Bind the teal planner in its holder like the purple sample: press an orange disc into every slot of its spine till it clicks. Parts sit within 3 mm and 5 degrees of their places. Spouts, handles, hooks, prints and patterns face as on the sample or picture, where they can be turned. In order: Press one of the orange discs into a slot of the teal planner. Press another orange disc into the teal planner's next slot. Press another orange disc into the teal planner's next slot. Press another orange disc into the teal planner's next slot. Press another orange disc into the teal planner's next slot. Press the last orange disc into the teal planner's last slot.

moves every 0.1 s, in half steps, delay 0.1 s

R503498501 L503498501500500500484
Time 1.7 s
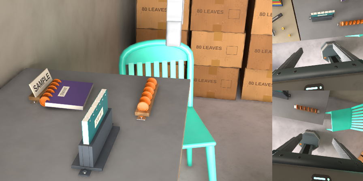C525 R550542524500600500514500599128e585493600 L517549415500600500514500599128e565495345

R508498510 L501504508
R513498525 L499516520500500500469
R526498552 L494538543
R538500584 L490562565500502500460
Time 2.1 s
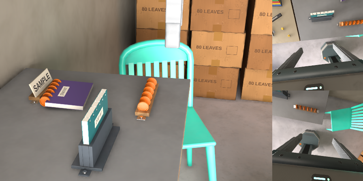C525 R552542527500600500514500599128e587494603 L517552417500600500514500599117e563496347

R548500606 L487580586500502500464
R552500617e590526582 L483592598500502500477
R550498605 L482596601
R538498580 L482596601501502502484e443534583
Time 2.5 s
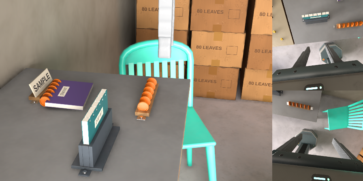C525 R559542546500600500514500599128e601498616 L514566433501600500515500599065e554501358

R526498548 L483598598
L482598596501502502484
L482598596501502502500
R502498499 L481598599501502502485
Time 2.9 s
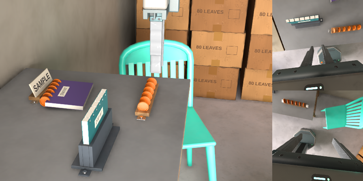C525 R562542552500600500514500599128e607500620 L510583449501600499516500599033e545508372

L481598599501502502500
L483598598503502501496e464556599
L482596596
L483594594501502502500
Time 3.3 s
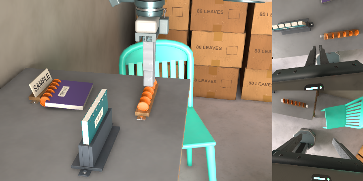C525 R562542552500600500514500599128e607500620 L507600466501600500517500599014e539517389

L485582580501502502500
L491562561
L494538534
L497516516
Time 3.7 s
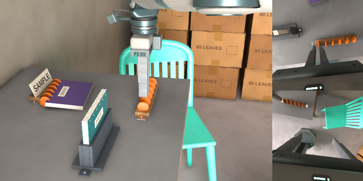C525 R562543552500600500514500599128e607500620 L505611477501600499518501598014e536524400

hold
hold
hold
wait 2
L503498497
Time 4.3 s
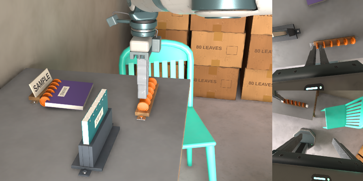C525 R562543552500600500514500599128e607500620 L504613479500600500518500598014e536525402

R505496496 L504496494
hold
hold
hold
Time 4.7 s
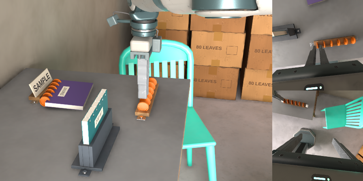C525 R563542552500600500514500599128e607499620 L504613478500600500518500598014e536525401

L502502499
L502518499
L501534497
L503540497
L501534497
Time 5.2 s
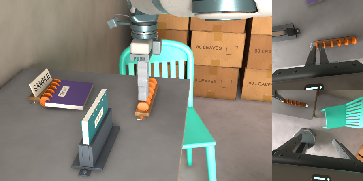C525 R563542552500600500514500599128e607499620 L504616478500600500518500598014e536528402

L501522497
L501512497
hold
hold
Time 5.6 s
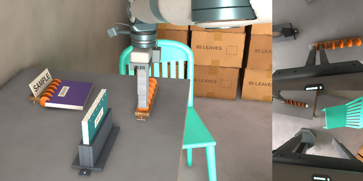C525 R563542552500600500514500599128e607499620 L504620478500600500518500598014e536530402

L502498499500500500486
hold
hold
hold
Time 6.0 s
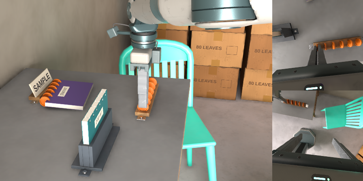C525 R563542552500600500514500599128e607499620 L504620478500600500518500598005e536530402

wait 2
L503484497
L500466496
L495434487
L490412472
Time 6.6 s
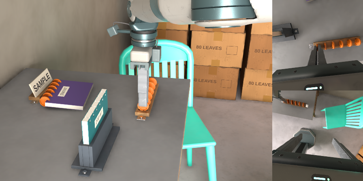C525 R563542552500600500514500599128e607499620 L504617478500600500518500598005e536527401

L478400451
L466400431
L459408417e512450446
L453418407
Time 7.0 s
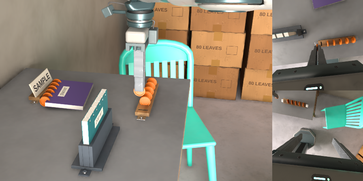C525 R563542552500600500514500599128e607499620 L500601470500600500518500598005e538518393

L449428402
L447436396
L445446390
L443454387
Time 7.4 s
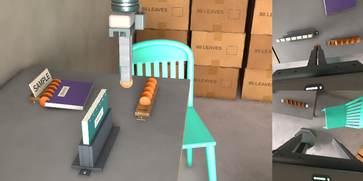C525 R563542552500600500514500599128e607500620 L491590454500600500518500598005e541513383

L441468385
L441482385
L441500387
L446516394e508514476
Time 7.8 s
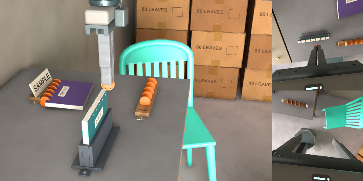C525 R563542552500600500514500599128e607500620 L481585435500600500518500598005e543513375

L459524417
L472522442
L486514469
hold
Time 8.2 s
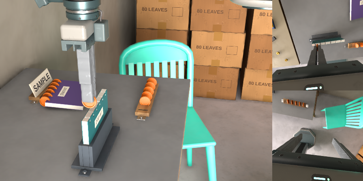C525 R563542552500600500514500599128e607499620 L474588421500600500518500598005e544515372

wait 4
L503498501
hold
hold
L503508501
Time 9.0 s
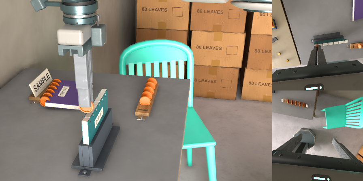C525 R563542552500600500514500599128e607499620 L473589421500600500518500598005e544515372

L503520501
L503530501
L502532499
L502532499
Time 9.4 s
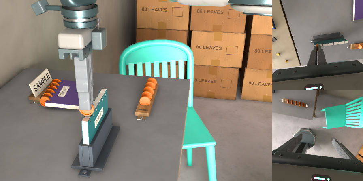C525 R563542552500600500514500599128e607499620 L473592421500600500518500598005e544517373

L502532499
L502524499
hold
L502506499
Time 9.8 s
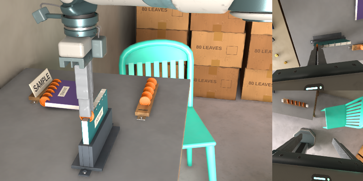C525 R563542552500600500514500599128e607499620 L473595421500600500518500598005e543519373

L502492499
L502488499
hold
hold
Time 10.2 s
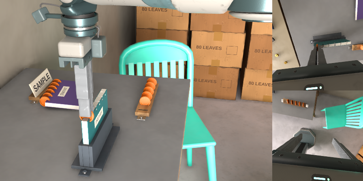C525 R562543552500600500514500599128e607500620 L473595421501600500518500598005e543518373

hold
hold
hold
L502496499502500499500
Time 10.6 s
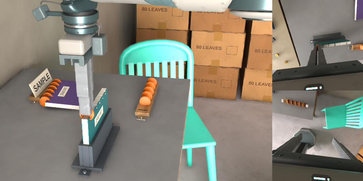C525 R563542552500600500514500599128e607499620 L473594421500600499518501598005e543518372

L502498499
L502500499
L503500501500500500510
L503500501
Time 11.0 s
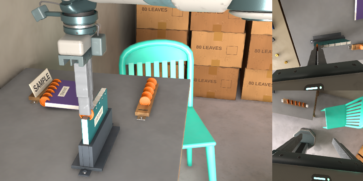C525 R563542552500600500514500599128e607499620 L473594421500600500518500598006e543518373

hold
hold
L504492499
L504476499
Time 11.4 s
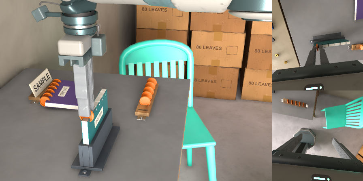C525 R563542552500600500514500599128e607499620 L473594421500600500518500598015e543518373

L512462515
L526458546
L542468580
L553484604
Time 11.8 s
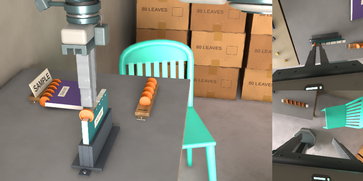C525 R563542552500600500514500599128e607499620 L476588427500600500518500598015e543515374

L559502615e487492545
L563514618e483500553
L562526616e483506558
L562532616502500499500e482510562
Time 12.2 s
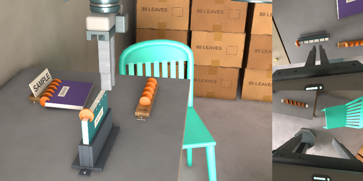C525 R563542552500600500514500599128e607500620 L486590447500600499518501598015e541514382

L561540614
L559544613
L559552608
L557558607
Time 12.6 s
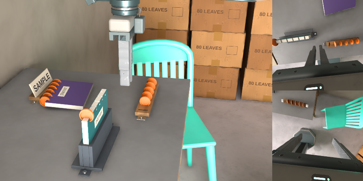C525 R563542552500600500514500599128e607500620 L495597466500600500518500598015e538517393

L555566601
L550570595
L542566578
L532554557
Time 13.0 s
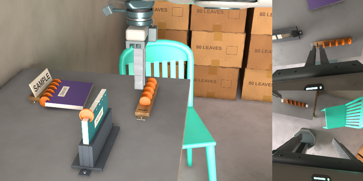C525 R563542552500600500514500599128e607500620 L504609482501600500518500598015e536523405

L521534533
L511518513
hold
hold
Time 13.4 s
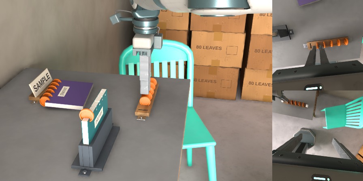C525 R563542552500600500514500599128e607499620 L506614487500600500518500598015e536526409

L502498499
hold
L502500499
L501512497
L500526496
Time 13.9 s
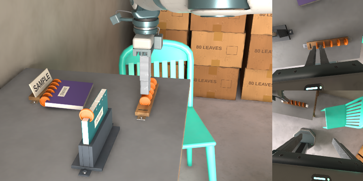C525 R563542552500600500514500599128e607500620 L506614487500600500518500598015e536527409

L500532496
L500530496501500502500
L503520497
L503512497
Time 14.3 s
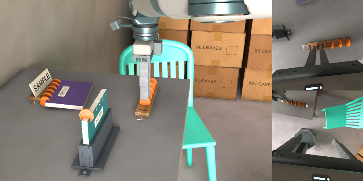C525 R563542552500600500514500599128e607500620 L506619487500600500518500598015e536530409

hold
hold
hold
L501498497500500500485
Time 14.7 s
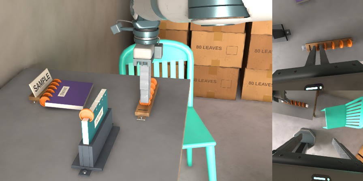C525 R563542552500600500514500599128e607500620 L506620487500600500518500598015e536530409

hold
hold
L502498499
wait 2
L502482499
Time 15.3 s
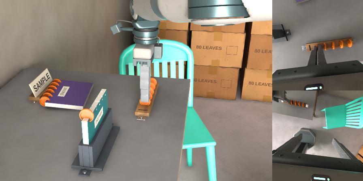C525 R563542552500600500514500599128e607500620 L506620487500600500518500598005e536530410

L501464497
L494434485
L488410468
L476398447e505440456
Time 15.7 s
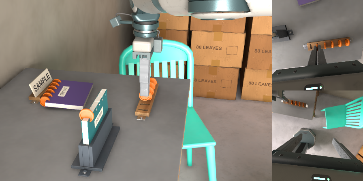C525 R563542552500600500514500599128e607500620 L505612485500600500518500598005e536525407

L465398430
L457408413
L451418403
L449430395
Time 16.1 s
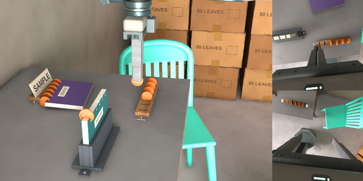C525 R563542552500600500514500599128e607500620 L498596472500600501518500598005e537516396

L445438392
L444448389
L442456385
L442468383e514492450
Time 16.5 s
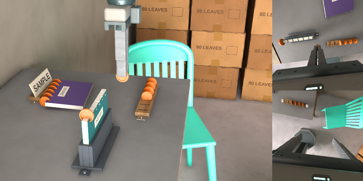C525 R563542552500600500514500599128e607500620 L488587454500600501518499598005e540513385

L441482381e512496457
L442500385
L445516392
L457524413
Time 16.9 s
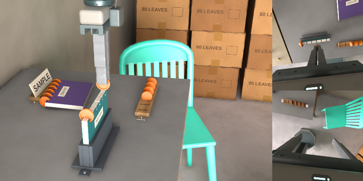C525 R563542552500600500514500599128e607500620 L478586435500600501518499598005e542513377

L471524440
L486514467
hold
hold
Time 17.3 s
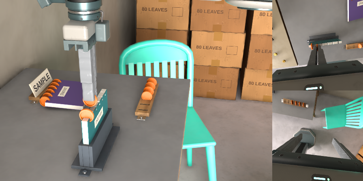C525 R563542552500600500514500599128e607500620 L474589427500600500518500598005e543515375

hold
hold
L502510499
L502522499
L502530499
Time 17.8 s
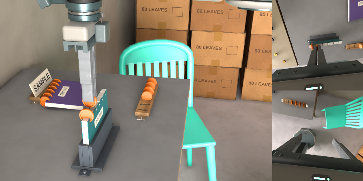C525 R563542552500600500514500599128e607500620 L474590427500600500518500598005e543516375

L502532499
L502530499
L502528499
L502522499500502500500
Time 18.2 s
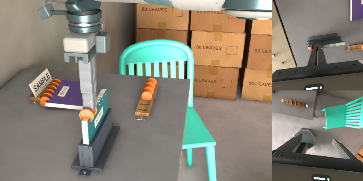C525 R563542552500600500514500599128e607500620 L474595427500600500518500598005e542519375

hold
L502506499
L502492499
L502488499
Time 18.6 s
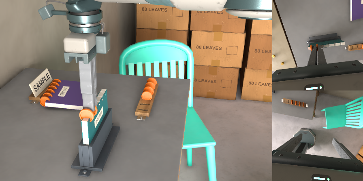C525 R563542552500600500514500599128e607500620 L474595427500600500519500598005e542519376

hold
hold
hold
hold
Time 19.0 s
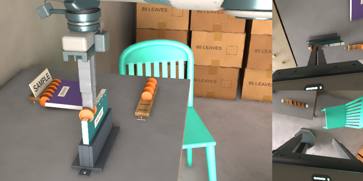C525 R563542552500600500514500599128e607500620 L474594427500600500519500598005e542518375

hold
L502492499
L504488499
L504496499
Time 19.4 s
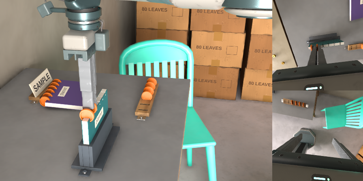C525 R563542552500600500514500599128e607500620 L474593427500600500519500598005e542518375

L504510499
L504526499
L502534499
L502528499
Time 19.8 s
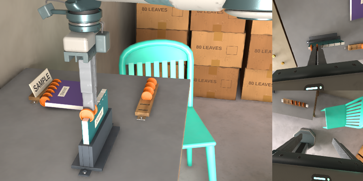C525 R563542552500600500514500599128e607500620 L474595427500600500519500598005e542519375

L502528499
L502528499
L502524499
L502508499
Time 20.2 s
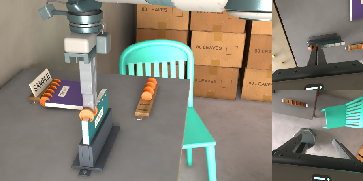C525 R563542552500600500514500599128e607500620 L474595427499600500519500598005e542519376

L502492499
L502488499
L504486499
hold
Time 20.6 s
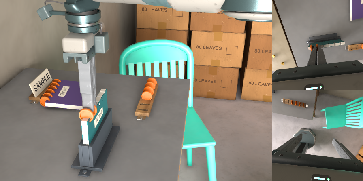C525 R562542552500600500514500599128e607500620 L474595427501600500519500598005e542519376

hold
hold
hold
hold
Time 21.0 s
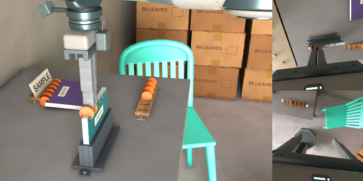C525 R563542552500600500514500599128e607500620 L474593427500600500519500598005e542518375

L503504501
L503506501500500500510
hold
L502502499
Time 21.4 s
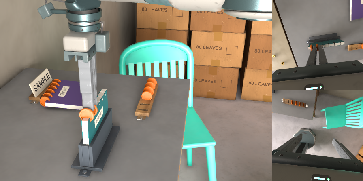C525 R563542552500600500514500599128e607500620 L474594427500600500519500598015e542519375

hold
L504498499
L504484499
L506468504
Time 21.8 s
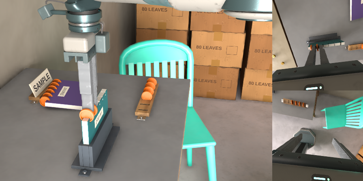C525 R563542552500600500514500599128e607500620 L474594427500600500519500598015e542519375

L517456530e494476519
L534456562e493472528
L548472595e491476540
L558492611
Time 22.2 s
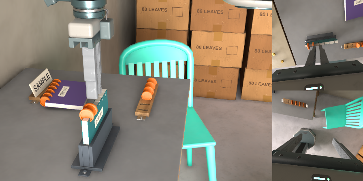C525 R563542552500600500514500599128e607499620 L478588435500600500519500598015e542514378

L561512620
L561524620
L561532618
L560538616
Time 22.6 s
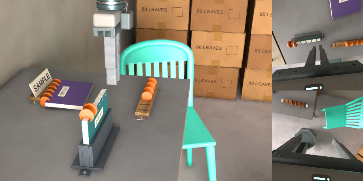C525 R563542552500600500514500599128e607500620 L488591456500600499519501598015e539514388

L559544615
L561550614
L560556610e487528586
L557560609
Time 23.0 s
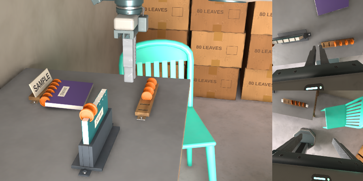C525 R563542552500600500514500599128e607500620 L498599475500600500519500598015e537518400

L553566602
L549568593
L539558571
L529544549
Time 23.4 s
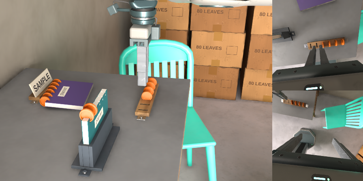C525 R563542552500600500514500599128e607499620 L506611492500600499519501598015e536525414

L515524524
hold
hold
hold
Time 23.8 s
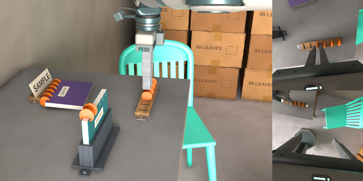C525 R563542552500600500514500599128e607499620 L508614495500600500519500598015e536527417

hold
hold
hold
L501498497
L500498496
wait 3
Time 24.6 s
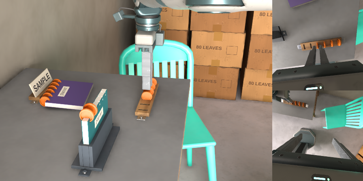C525 R563542552500600500514500599128e607499620 L507614495500600500519500598015e536527416

L501512497500498500500
L502526499
L502534499
L502530499
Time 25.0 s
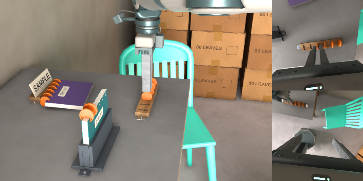C525 R563542552500600500514500599128e607499620 L507617495500600500518500598015e536529417

L501520497
L503510497
L503504497
hold
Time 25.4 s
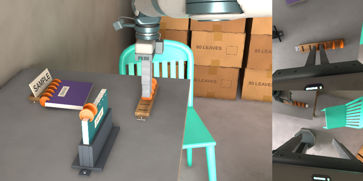C525 R563542552500600500514500599128e607499620 L507620495500600500518500598015e536531417

hold
L501498497501500502485
hold
hold
hold
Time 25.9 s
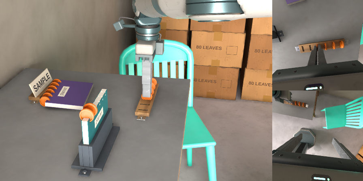C525 R563542552500600500514500599128e607499620 L507620495500600500518500598005e536531417

hold
L502498499
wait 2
L501482497
L500464496
L494432483
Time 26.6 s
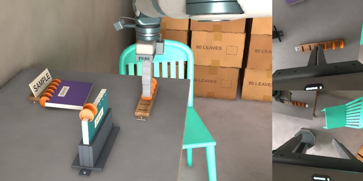C525 R563542552500600500514500599128e607499620 L507619495499600500518500598005e536529417

L488410466
L475400443
L466402425
L456412410499500498500
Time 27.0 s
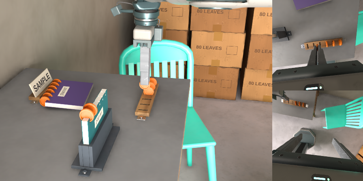C525 R563542552500600500514500599128e607499620 L504605489499600500518500598005e536521409

L452422398e509458431
L448432393e510466430
L446440388e511472432
L443450387e514480433
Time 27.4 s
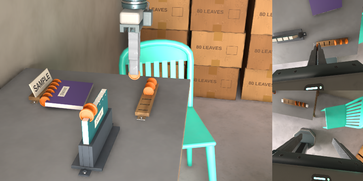C525 R563542552500600500514500599128e607500620 L496593473500600500518500598005e537514396

L444460382500500500500
L441470381
L440480379
L441496381
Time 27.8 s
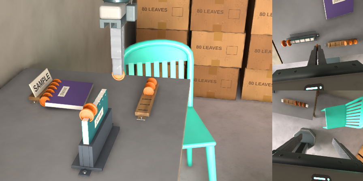C525 R563542552500600500514500599128e607500620 L487586456500600501518499598005e539512388

L446510388
L459518411
L473518438
L485512465
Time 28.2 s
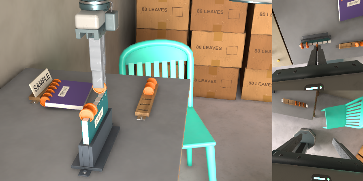C525 R563542552500600500514500599128e607500620 L477588436500600501518499598005e542515379

hold
hold
hold
hold
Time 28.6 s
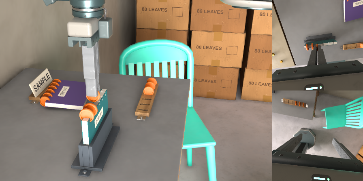C525 R563542552500600500514500599128e607500620 L476589433500600500518500598005e542516378

hold
hold
L504498500
hold
hold
L502498499
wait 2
L503510501
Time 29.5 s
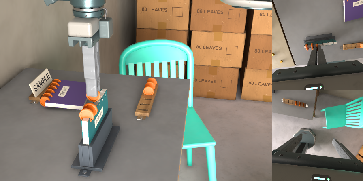C525 R563542552500600500514500599128e607500620 L476589433500600500518500598005e542516378

L503522501
L502530499
L500532500
L501532497
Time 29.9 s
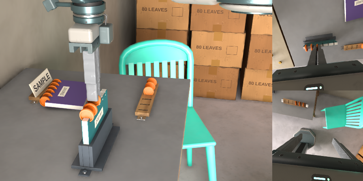C525 R563542552500600500514500599128e607500620 L476593433500600500518500598005e541518378

L502534499
L502528499
L504528499
L502530499
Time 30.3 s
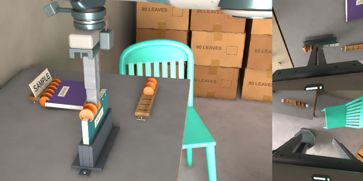C525 R563542552500600500514500599128e607500620 L476595433499600500518500598005e541519379

L502526499
L502510499
L504492499e498490505
L504488499
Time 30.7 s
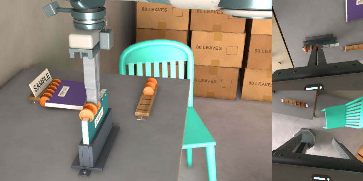C525 R563542552500600500514500599128e607500620 L476595433500600500518500598005e541519379

hold
hold
hold
hold
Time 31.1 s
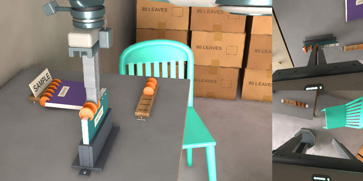C525 R563542552500600500514500599128e607499620 L476594433500600500518500598005e541518378

hold
hold
L502500499
L502502499500500500510
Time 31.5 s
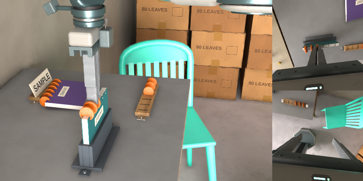C525 R563542552500600500514500599128e607499620 L476594433500600500518500598005e541518379

L502502499
hold
hold
L502498499
L502484499
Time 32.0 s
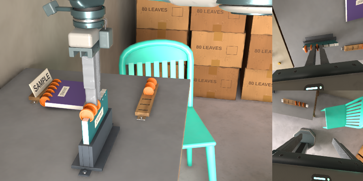C525 R563542552500600500514500599128e607499620 L476594433500600500518500598015e541518379

L506468504
L518458532
L535462566
L551480596
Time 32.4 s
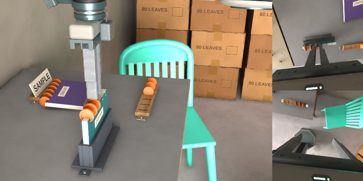C525 R563542552500600500514500599128e607499620 L478589438500600500518500598015e541515380

L559502613
L561520620
L561530620
L561536618e483516576
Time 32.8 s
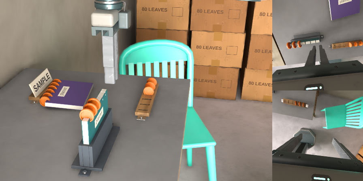C525 R563542552500600500514500599128e607499620 L487591457500600500518500598015e539515389

L561542618e486514582
L558546617e487522586
L559548615e488530590
L557552613e492534593
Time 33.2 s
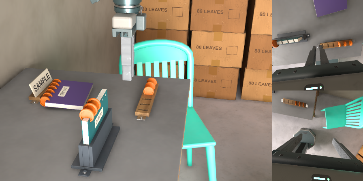C525 R563542552500600500514500599128e607499620 L496599477500600500518500598015e536518403

L558556611
L555560608
L551560598
L542552578
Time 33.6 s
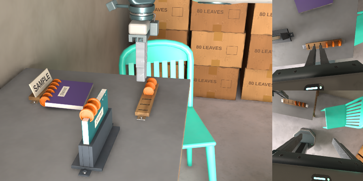C525 R563542552500600500514500599128e607500620 L505609496500600499518501598015e536524418

L529536555
L517520528
L508508510
hold
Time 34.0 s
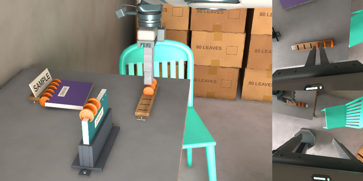C525 R563542552500600500514500599128e607500620 L509614503500600500518500598015e536527425

hold
hold
hold
L501512497
L501526497
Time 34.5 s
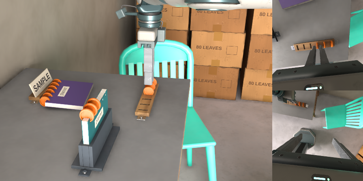C525 R563542552500600500514500599128e607500620 L509614503500600500518500598015e536528425

L501532497
L501530497
L501520497
L503512497
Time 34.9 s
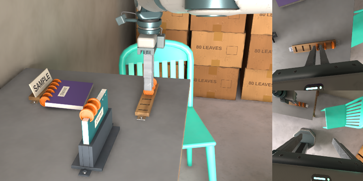C525 R563542552500600500514500599128e607500620 L509620503500600500518500598015e536531425

hold
hold
hold
L501498497500500500485
hold
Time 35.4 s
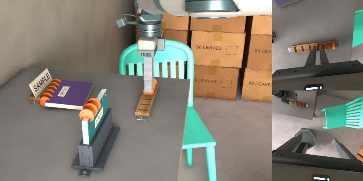C525 R563542552500600500514500599128e607500620 L509620503500600500518500598015e536531425

hold
hold
hold
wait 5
L501482497
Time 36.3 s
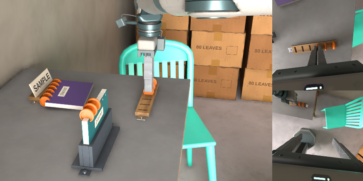C525 R563542552500600500514500599128e607500620 L509620503500600500518500598005e536531425

L500464494
L492434479
L484412461
L471404438
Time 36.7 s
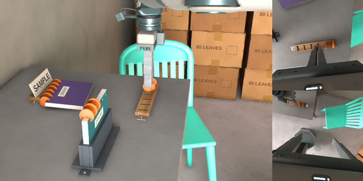C525 R563542552500600500514500599128e607500620 L508614502500600500518500598005e536529424

L463408418
L455418401
L450426395e503460422
L446436390e506466423
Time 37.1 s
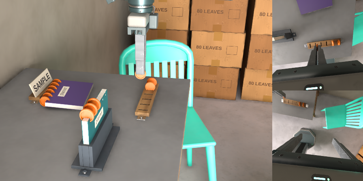C525 R563542552500600500514500599128e607500620 L500598486500600500518500598005e536518409

L446444388e508468429
L444452384e510480428
L444458382e511486432
L442468378
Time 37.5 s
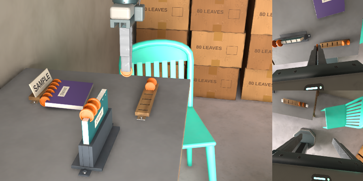C525 R563542552500600500514500599128e607499620 L491589467500600500518500598005e538513396

L440478379
L443490380
L445502386
L458510409
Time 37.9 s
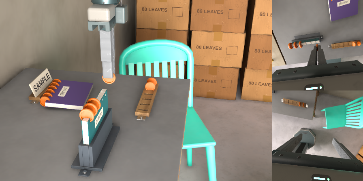C525 R563542552500600500514500599128e607500620 L481587448500600500518500598005e540514386

L469512435
L485508465
L494504483
hold
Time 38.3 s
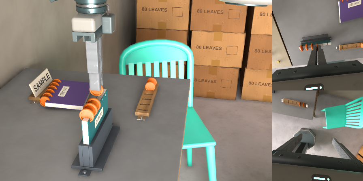C525 R563542552500600500514500599128e607500620 L477589439500600500518500598005e540515382

hold
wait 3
L503498501
hold
hold
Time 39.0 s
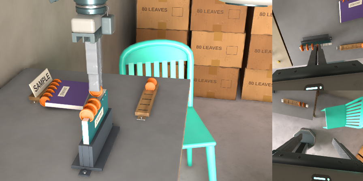C525 R563542552500600500514500599128e607500620 L477589439500600500518500598005e540516382

hold
L504500499
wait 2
L504510499
L504520499
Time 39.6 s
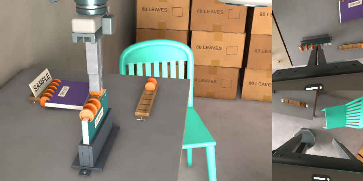C525 R563542552500600500514500599128e607500620 L477589440500600500518500598005e540516382

L504530499
L501532497
L501534497
L502534499
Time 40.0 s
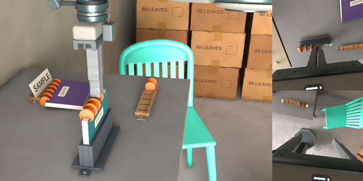C525 R563542552500600500514500599128e607500620 L477594439500600500518500598005e540519382

L504526499
L504530499
hold
L502526499
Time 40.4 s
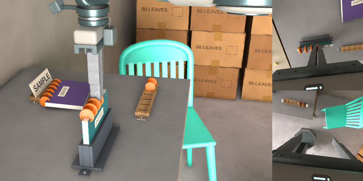C525 R563542552500600500514500599128e607500620 L477595439499600500518500598005e540519383

L502510499
L504492499
L504490499
L504488499
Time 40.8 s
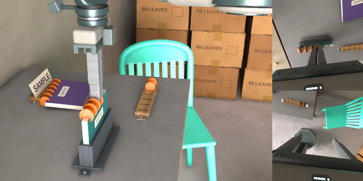C525 R562543552500600500514500599128e607500620 L477595439500600500518500598005e540519383

hold
hold
hold
hold
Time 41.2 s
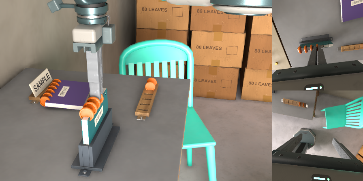C525 R563542552500600500514500599128e607500620 L477594439500600500518500598005e540518382

hold
L502502499
L502506499500502500510
hold
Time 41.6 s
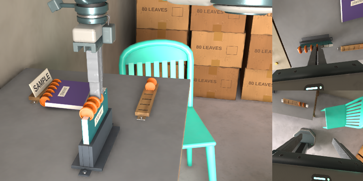C525 R563542552500600500514500599128e607500620 L477594439500600500518500598005e540519382

hold
hold
L504496499
L504482499e501488504
L506468504
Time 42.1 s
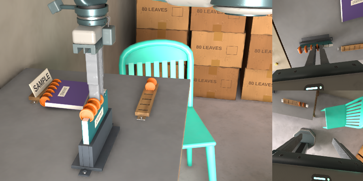C525 R563542552500600500514500599128e607500620 L477595440500600500519500598015e540518382

L518460532
L533464567
L549484597
L557508613
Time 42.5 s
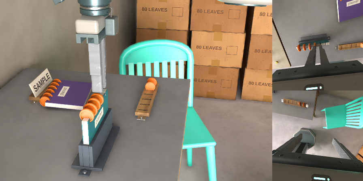C525 R563542552500600500514500599128e607499620 L480589446500600500519500598015e539515386

L559528619
L560538621
L559544619e487518581
L559546619
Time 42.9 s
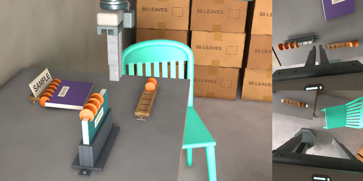C525 R563542552500600500514500599128e607499620 L489594466500600499519500598015e537517398

L560548616
L561550618
L560552616
L558552615
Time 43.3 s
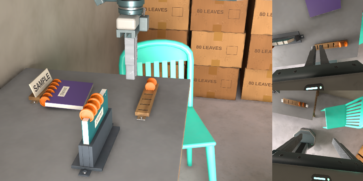C525 R563542552500600500514500599128e607500620 L499602486500600499519501598015e536521413

L557552613503498501500
L552550607
L545540586
L531528561
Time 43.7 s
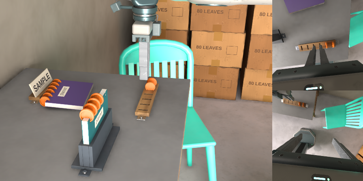C525 R563542552500600500514500599128e607500620 L508611505500600500518500598015e537527428

L519514534
hold
hold
hold
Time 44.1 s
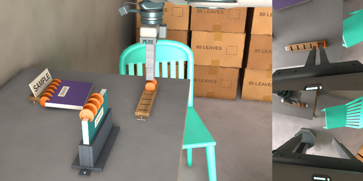C525 R563542552500600500514500599128e607499620 L511614512500600500518500598015e537528432

hold
hold
L501512497
L501526497
L501534497
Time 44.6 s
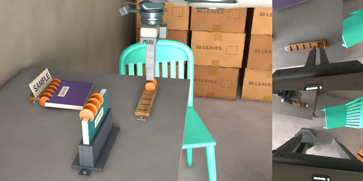C525 R563542552500600500514500599128e607500620 L511615512500600500518500598015e537530432

L501528497500502500500
L501518497
L501510497
L501504497
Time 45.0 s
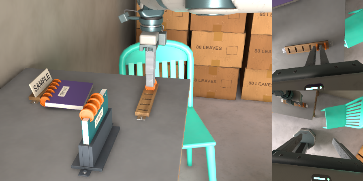C525 R563542552500600500514500599128e607500620 L511620512500600500519500598015e538532433

hold
hold
L501498497500500500485
hold
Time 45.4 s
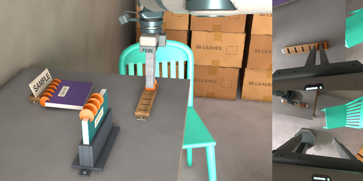C525 R563542552500600500514500599128e607500620 L510620512500600500519500598015e538532433

hold
hold
hold
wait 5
L503482497
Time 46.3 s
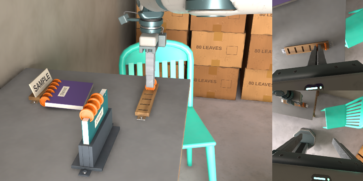C525 R563542552500600500514500599128e607500620 L510620512500600500519500598005e538533433

L500462494
L492432479
L483412459
L471404434
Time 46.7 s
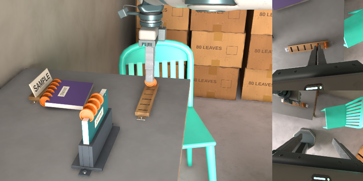C525 R563542552500600500514500599128e607500620 L509612509500600500519500598005e537527430

L462408414e493442430
L454418400
L450426393
L446438388
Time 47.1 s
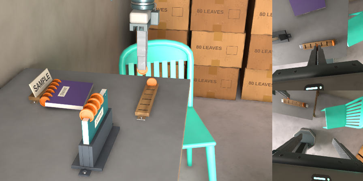C525 R563542552500600500514500599128e607500620 L502597494500600501519499598005e536518416

L444444384
L443452380
L442458378
L442470377
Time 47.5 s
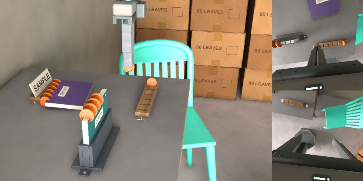C525 R563542552500600500514500599128e607500620 L492589475500600501519499598005e537514402

L441478375
L442490377
L444500384
L457510407
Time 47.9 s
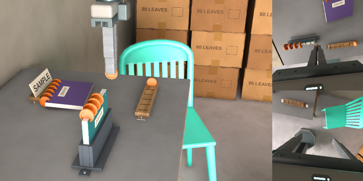C525 R563542552500600500514500599128e607500620 L482587454500600501519499598005e539514390

L471512432e504508477
L486510462
L496504482
hold
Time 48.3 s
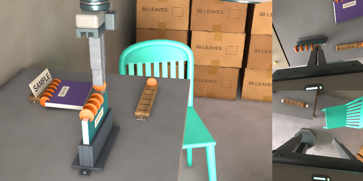C525 R563542552500600500514500599128e607499620 L478589446500600500519500598005e539515386

hold
hold
L502510499
L502522499
L502530499
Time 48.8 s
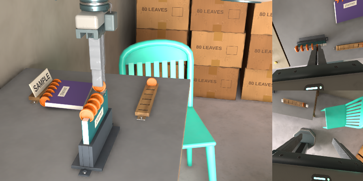C525 R563542552500600500514500599128e607500620 L478590446500600500519500598005e539516386

L502532499
L502532499
L502534499
L502528499
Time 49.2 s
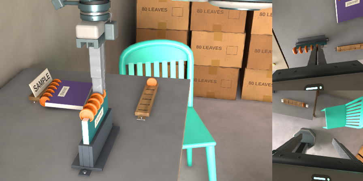C525 R563542552500600500514500599128e607499620 L478595446500600500519500598005e539519386

L504528499
hold
L501526497
L501508497
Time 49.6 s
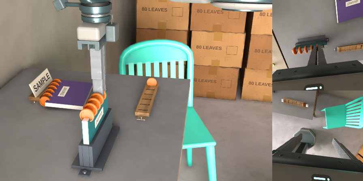C525 R563542552500600500514500599128e607500620 L478595446499600500519500598005e539519387

L501492497
L502488499
hold
L504488499
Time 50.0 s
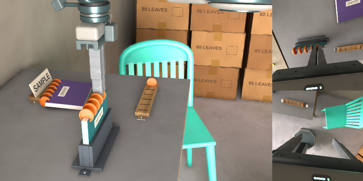C525 R562543552500600500514500599128e607500620 L477595446501600500519500598005e539519387

hold
hold
hold
hold
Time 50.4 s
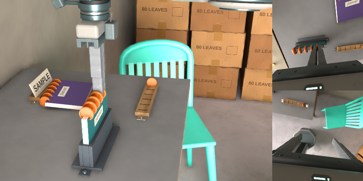C525 R563542552500600500514500599128e607499620 L478594446500600500519500598005e539518386

L502502499
L502504499498498501510
L502504499
hold
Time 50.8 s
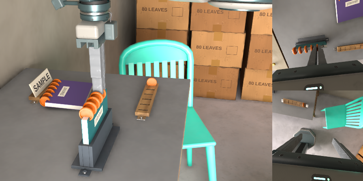C525 R563542552500600500514500599128e607499620 L478594446500600500518500598015e539518387

hold
L503498497
L504482499
L506466504
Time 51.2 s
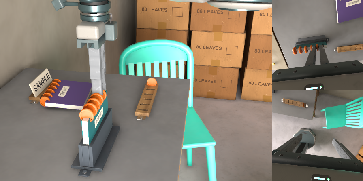C525 R563542552500600500514500599128e607500620 L478594446500600499518501598015e539518387

L519458534
L536464568
L550486601
L556510618e490498570
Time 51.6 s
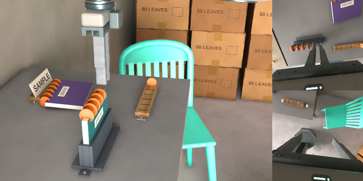C525 R563542552500600500514500599128e607499620 L482588455500600499518501598015e538515391

L558530623
L558540623
L560544623
L560548621
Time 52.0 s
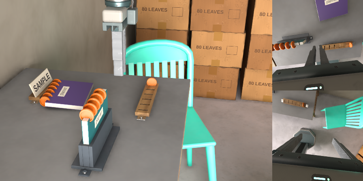C525 R563542552500600500514500599128e607500620 L490593473500600499518501598015e537516401

L560548621503500501500
L561550618
L559552619
L558552617
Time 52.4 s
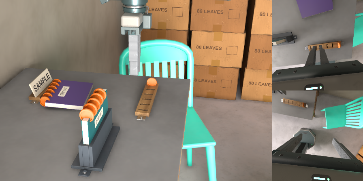C525 R563542552500600500514500599128e607500620 L501603496500600499518501598015e536522420

L558552615
L554548610
L546540590
L534528564
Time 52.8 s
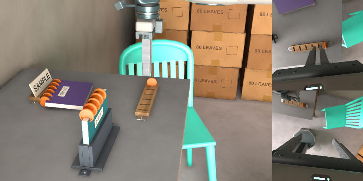C525 R563542552500600500514500599128e607500620 L510612515500600499518501598015e538528437

L519516534
L509506514
hold
hold
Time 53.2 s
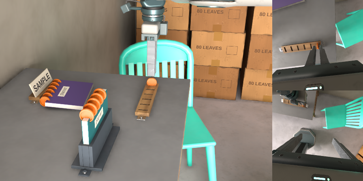C525 R563542552500600500514500599128e607500620 L512614520500600500518500598015e539530441

hold
hold
L504512499
L503524497
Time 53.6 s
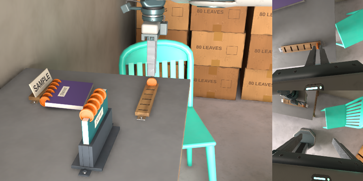C525 R563542552500600500514500599128e607500620 L512614520500600500518500598015e539530441

L503532497
L503528497
L504520499
L504512499
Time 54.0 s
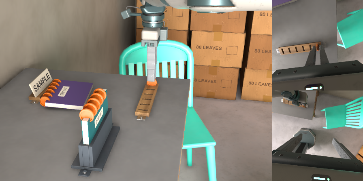C525 R563542552500600500514500599128e607500620 L512620520500600500518500598015e540533441

hold
hold
hold
L501498497500500500485
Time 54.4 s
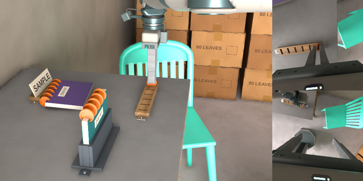C525 R563542552500600500514500599128e607500620 L512620520500600500518500598015e540534441

hold
hold
hold
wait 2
L503482497
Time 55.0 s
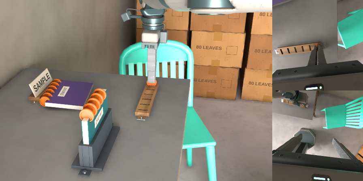C525 R563542552500600500514500599128e607500620 L512620520500600500518500598005e540534442

L500462494
L491434476e493456481
L479416450
L465412423
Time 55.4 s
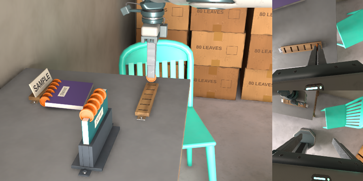C525 R563542552500600500514500599128e607499620 L510612517499600500518500598005e539527438

L456420403
L451430390
L447436385
L446442382
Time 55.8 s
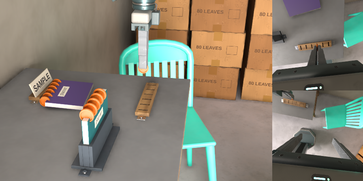C525 R563542552500600500514500599128e607499620 L502600500500600500518500598005e536520422

L445448380
L444452378
L444456378
L443460376
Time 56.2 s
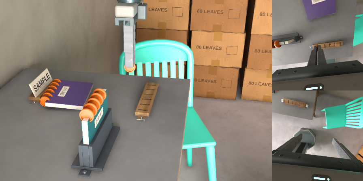C525 R563542552500600500514500599128e607499620 L493591480500600500518500598005e536516407

L442466377
L442474377
L446486383500502500500
L459500406
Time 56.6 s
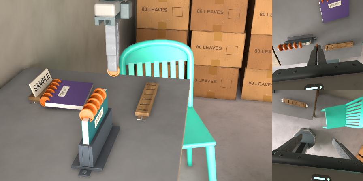C525 R563542552500600500514500599128e607499620 L483587460500600500518500598005e538514394

L474512435
L488514466
L495508487
hold
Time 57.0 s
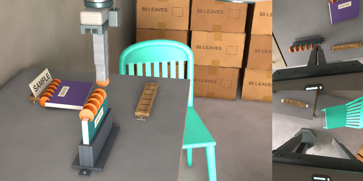C525 R563542552500600500514500599128e607499620 L479589452500600500519500598005e538516390

hold
hold
L503510497
L503520497500498500500e497508510
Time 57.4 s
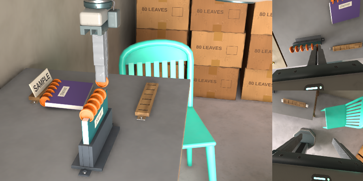C525 R563542552500600500514500599128e607499620 L479589452500600500519500598005e538516390

L503530497
L502532499
L502532499
L502534499
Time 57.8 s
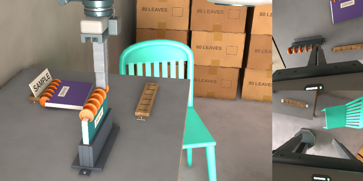C525 R563542552500600500514500599128e607500620 L479595452500600500518500598005e538518390

L502528499
L504528499
hold
L501526497
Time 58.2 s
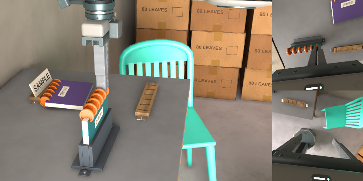C525 R563542552500600500514500599128e607500620 L479595452499600500518500598005e538519391

L501508497
L501492497
L502488499
hold
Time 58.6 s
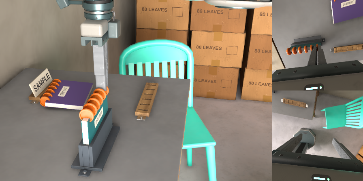C525 R562543552500600500514500599128e607500620 L479595452501600500518500598005e538519391

L504488499
hold
hold
hold
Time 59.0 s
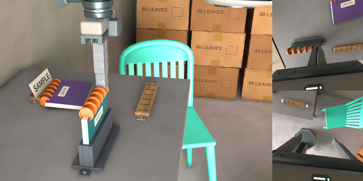C525 R563542552500600500514500599128e607500620 L479594452500600500518500598005e538518390

hold
L502500499
L504504499500500500510
hold
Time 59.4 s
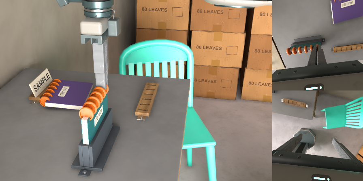C525 R563542552500600500514500599128e607500620 L479594452500600500518500598015e538518390

hold
hold
L501498497
L502486499
L502470499
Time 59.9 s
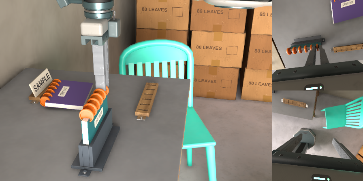C525 R563542552500600500514500599128e607500620 L479594452500600500518500598015e538518390

L502440499
L504414499500500500540
L502394499500500500540
L504394499500500500540
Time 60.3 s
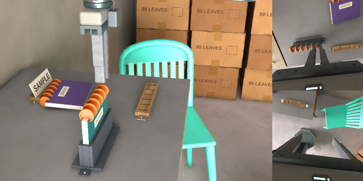C525 R563542552500600500514500599128e607500620 L479584452500600500518500598032e539512391

L502412499500500500513
L501436497
L504464499
hold
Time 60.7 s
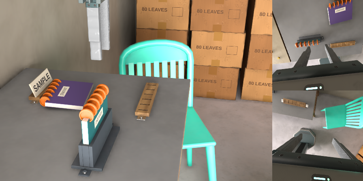C525 R563542552500600500514500599128e607500620 L479571452500600500518500598061e540506392

hold
hold
L501498497
hold
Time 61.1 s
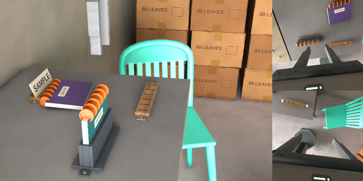C525 R563542552500600500514500599128e607500620 L479569452500600500518500598061e540506392

hold
hold
hold
hold
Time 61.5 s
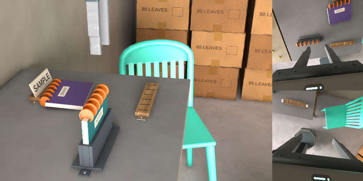C525 R563542552500600500514500599128e607500620 L479569452500600500518500598061e540506392

hold
hold
hold
hold
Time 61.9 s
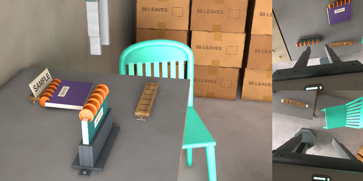C525 R563542552500600500514500599128e607500620 L479569452500600500518500598061e540506392

done
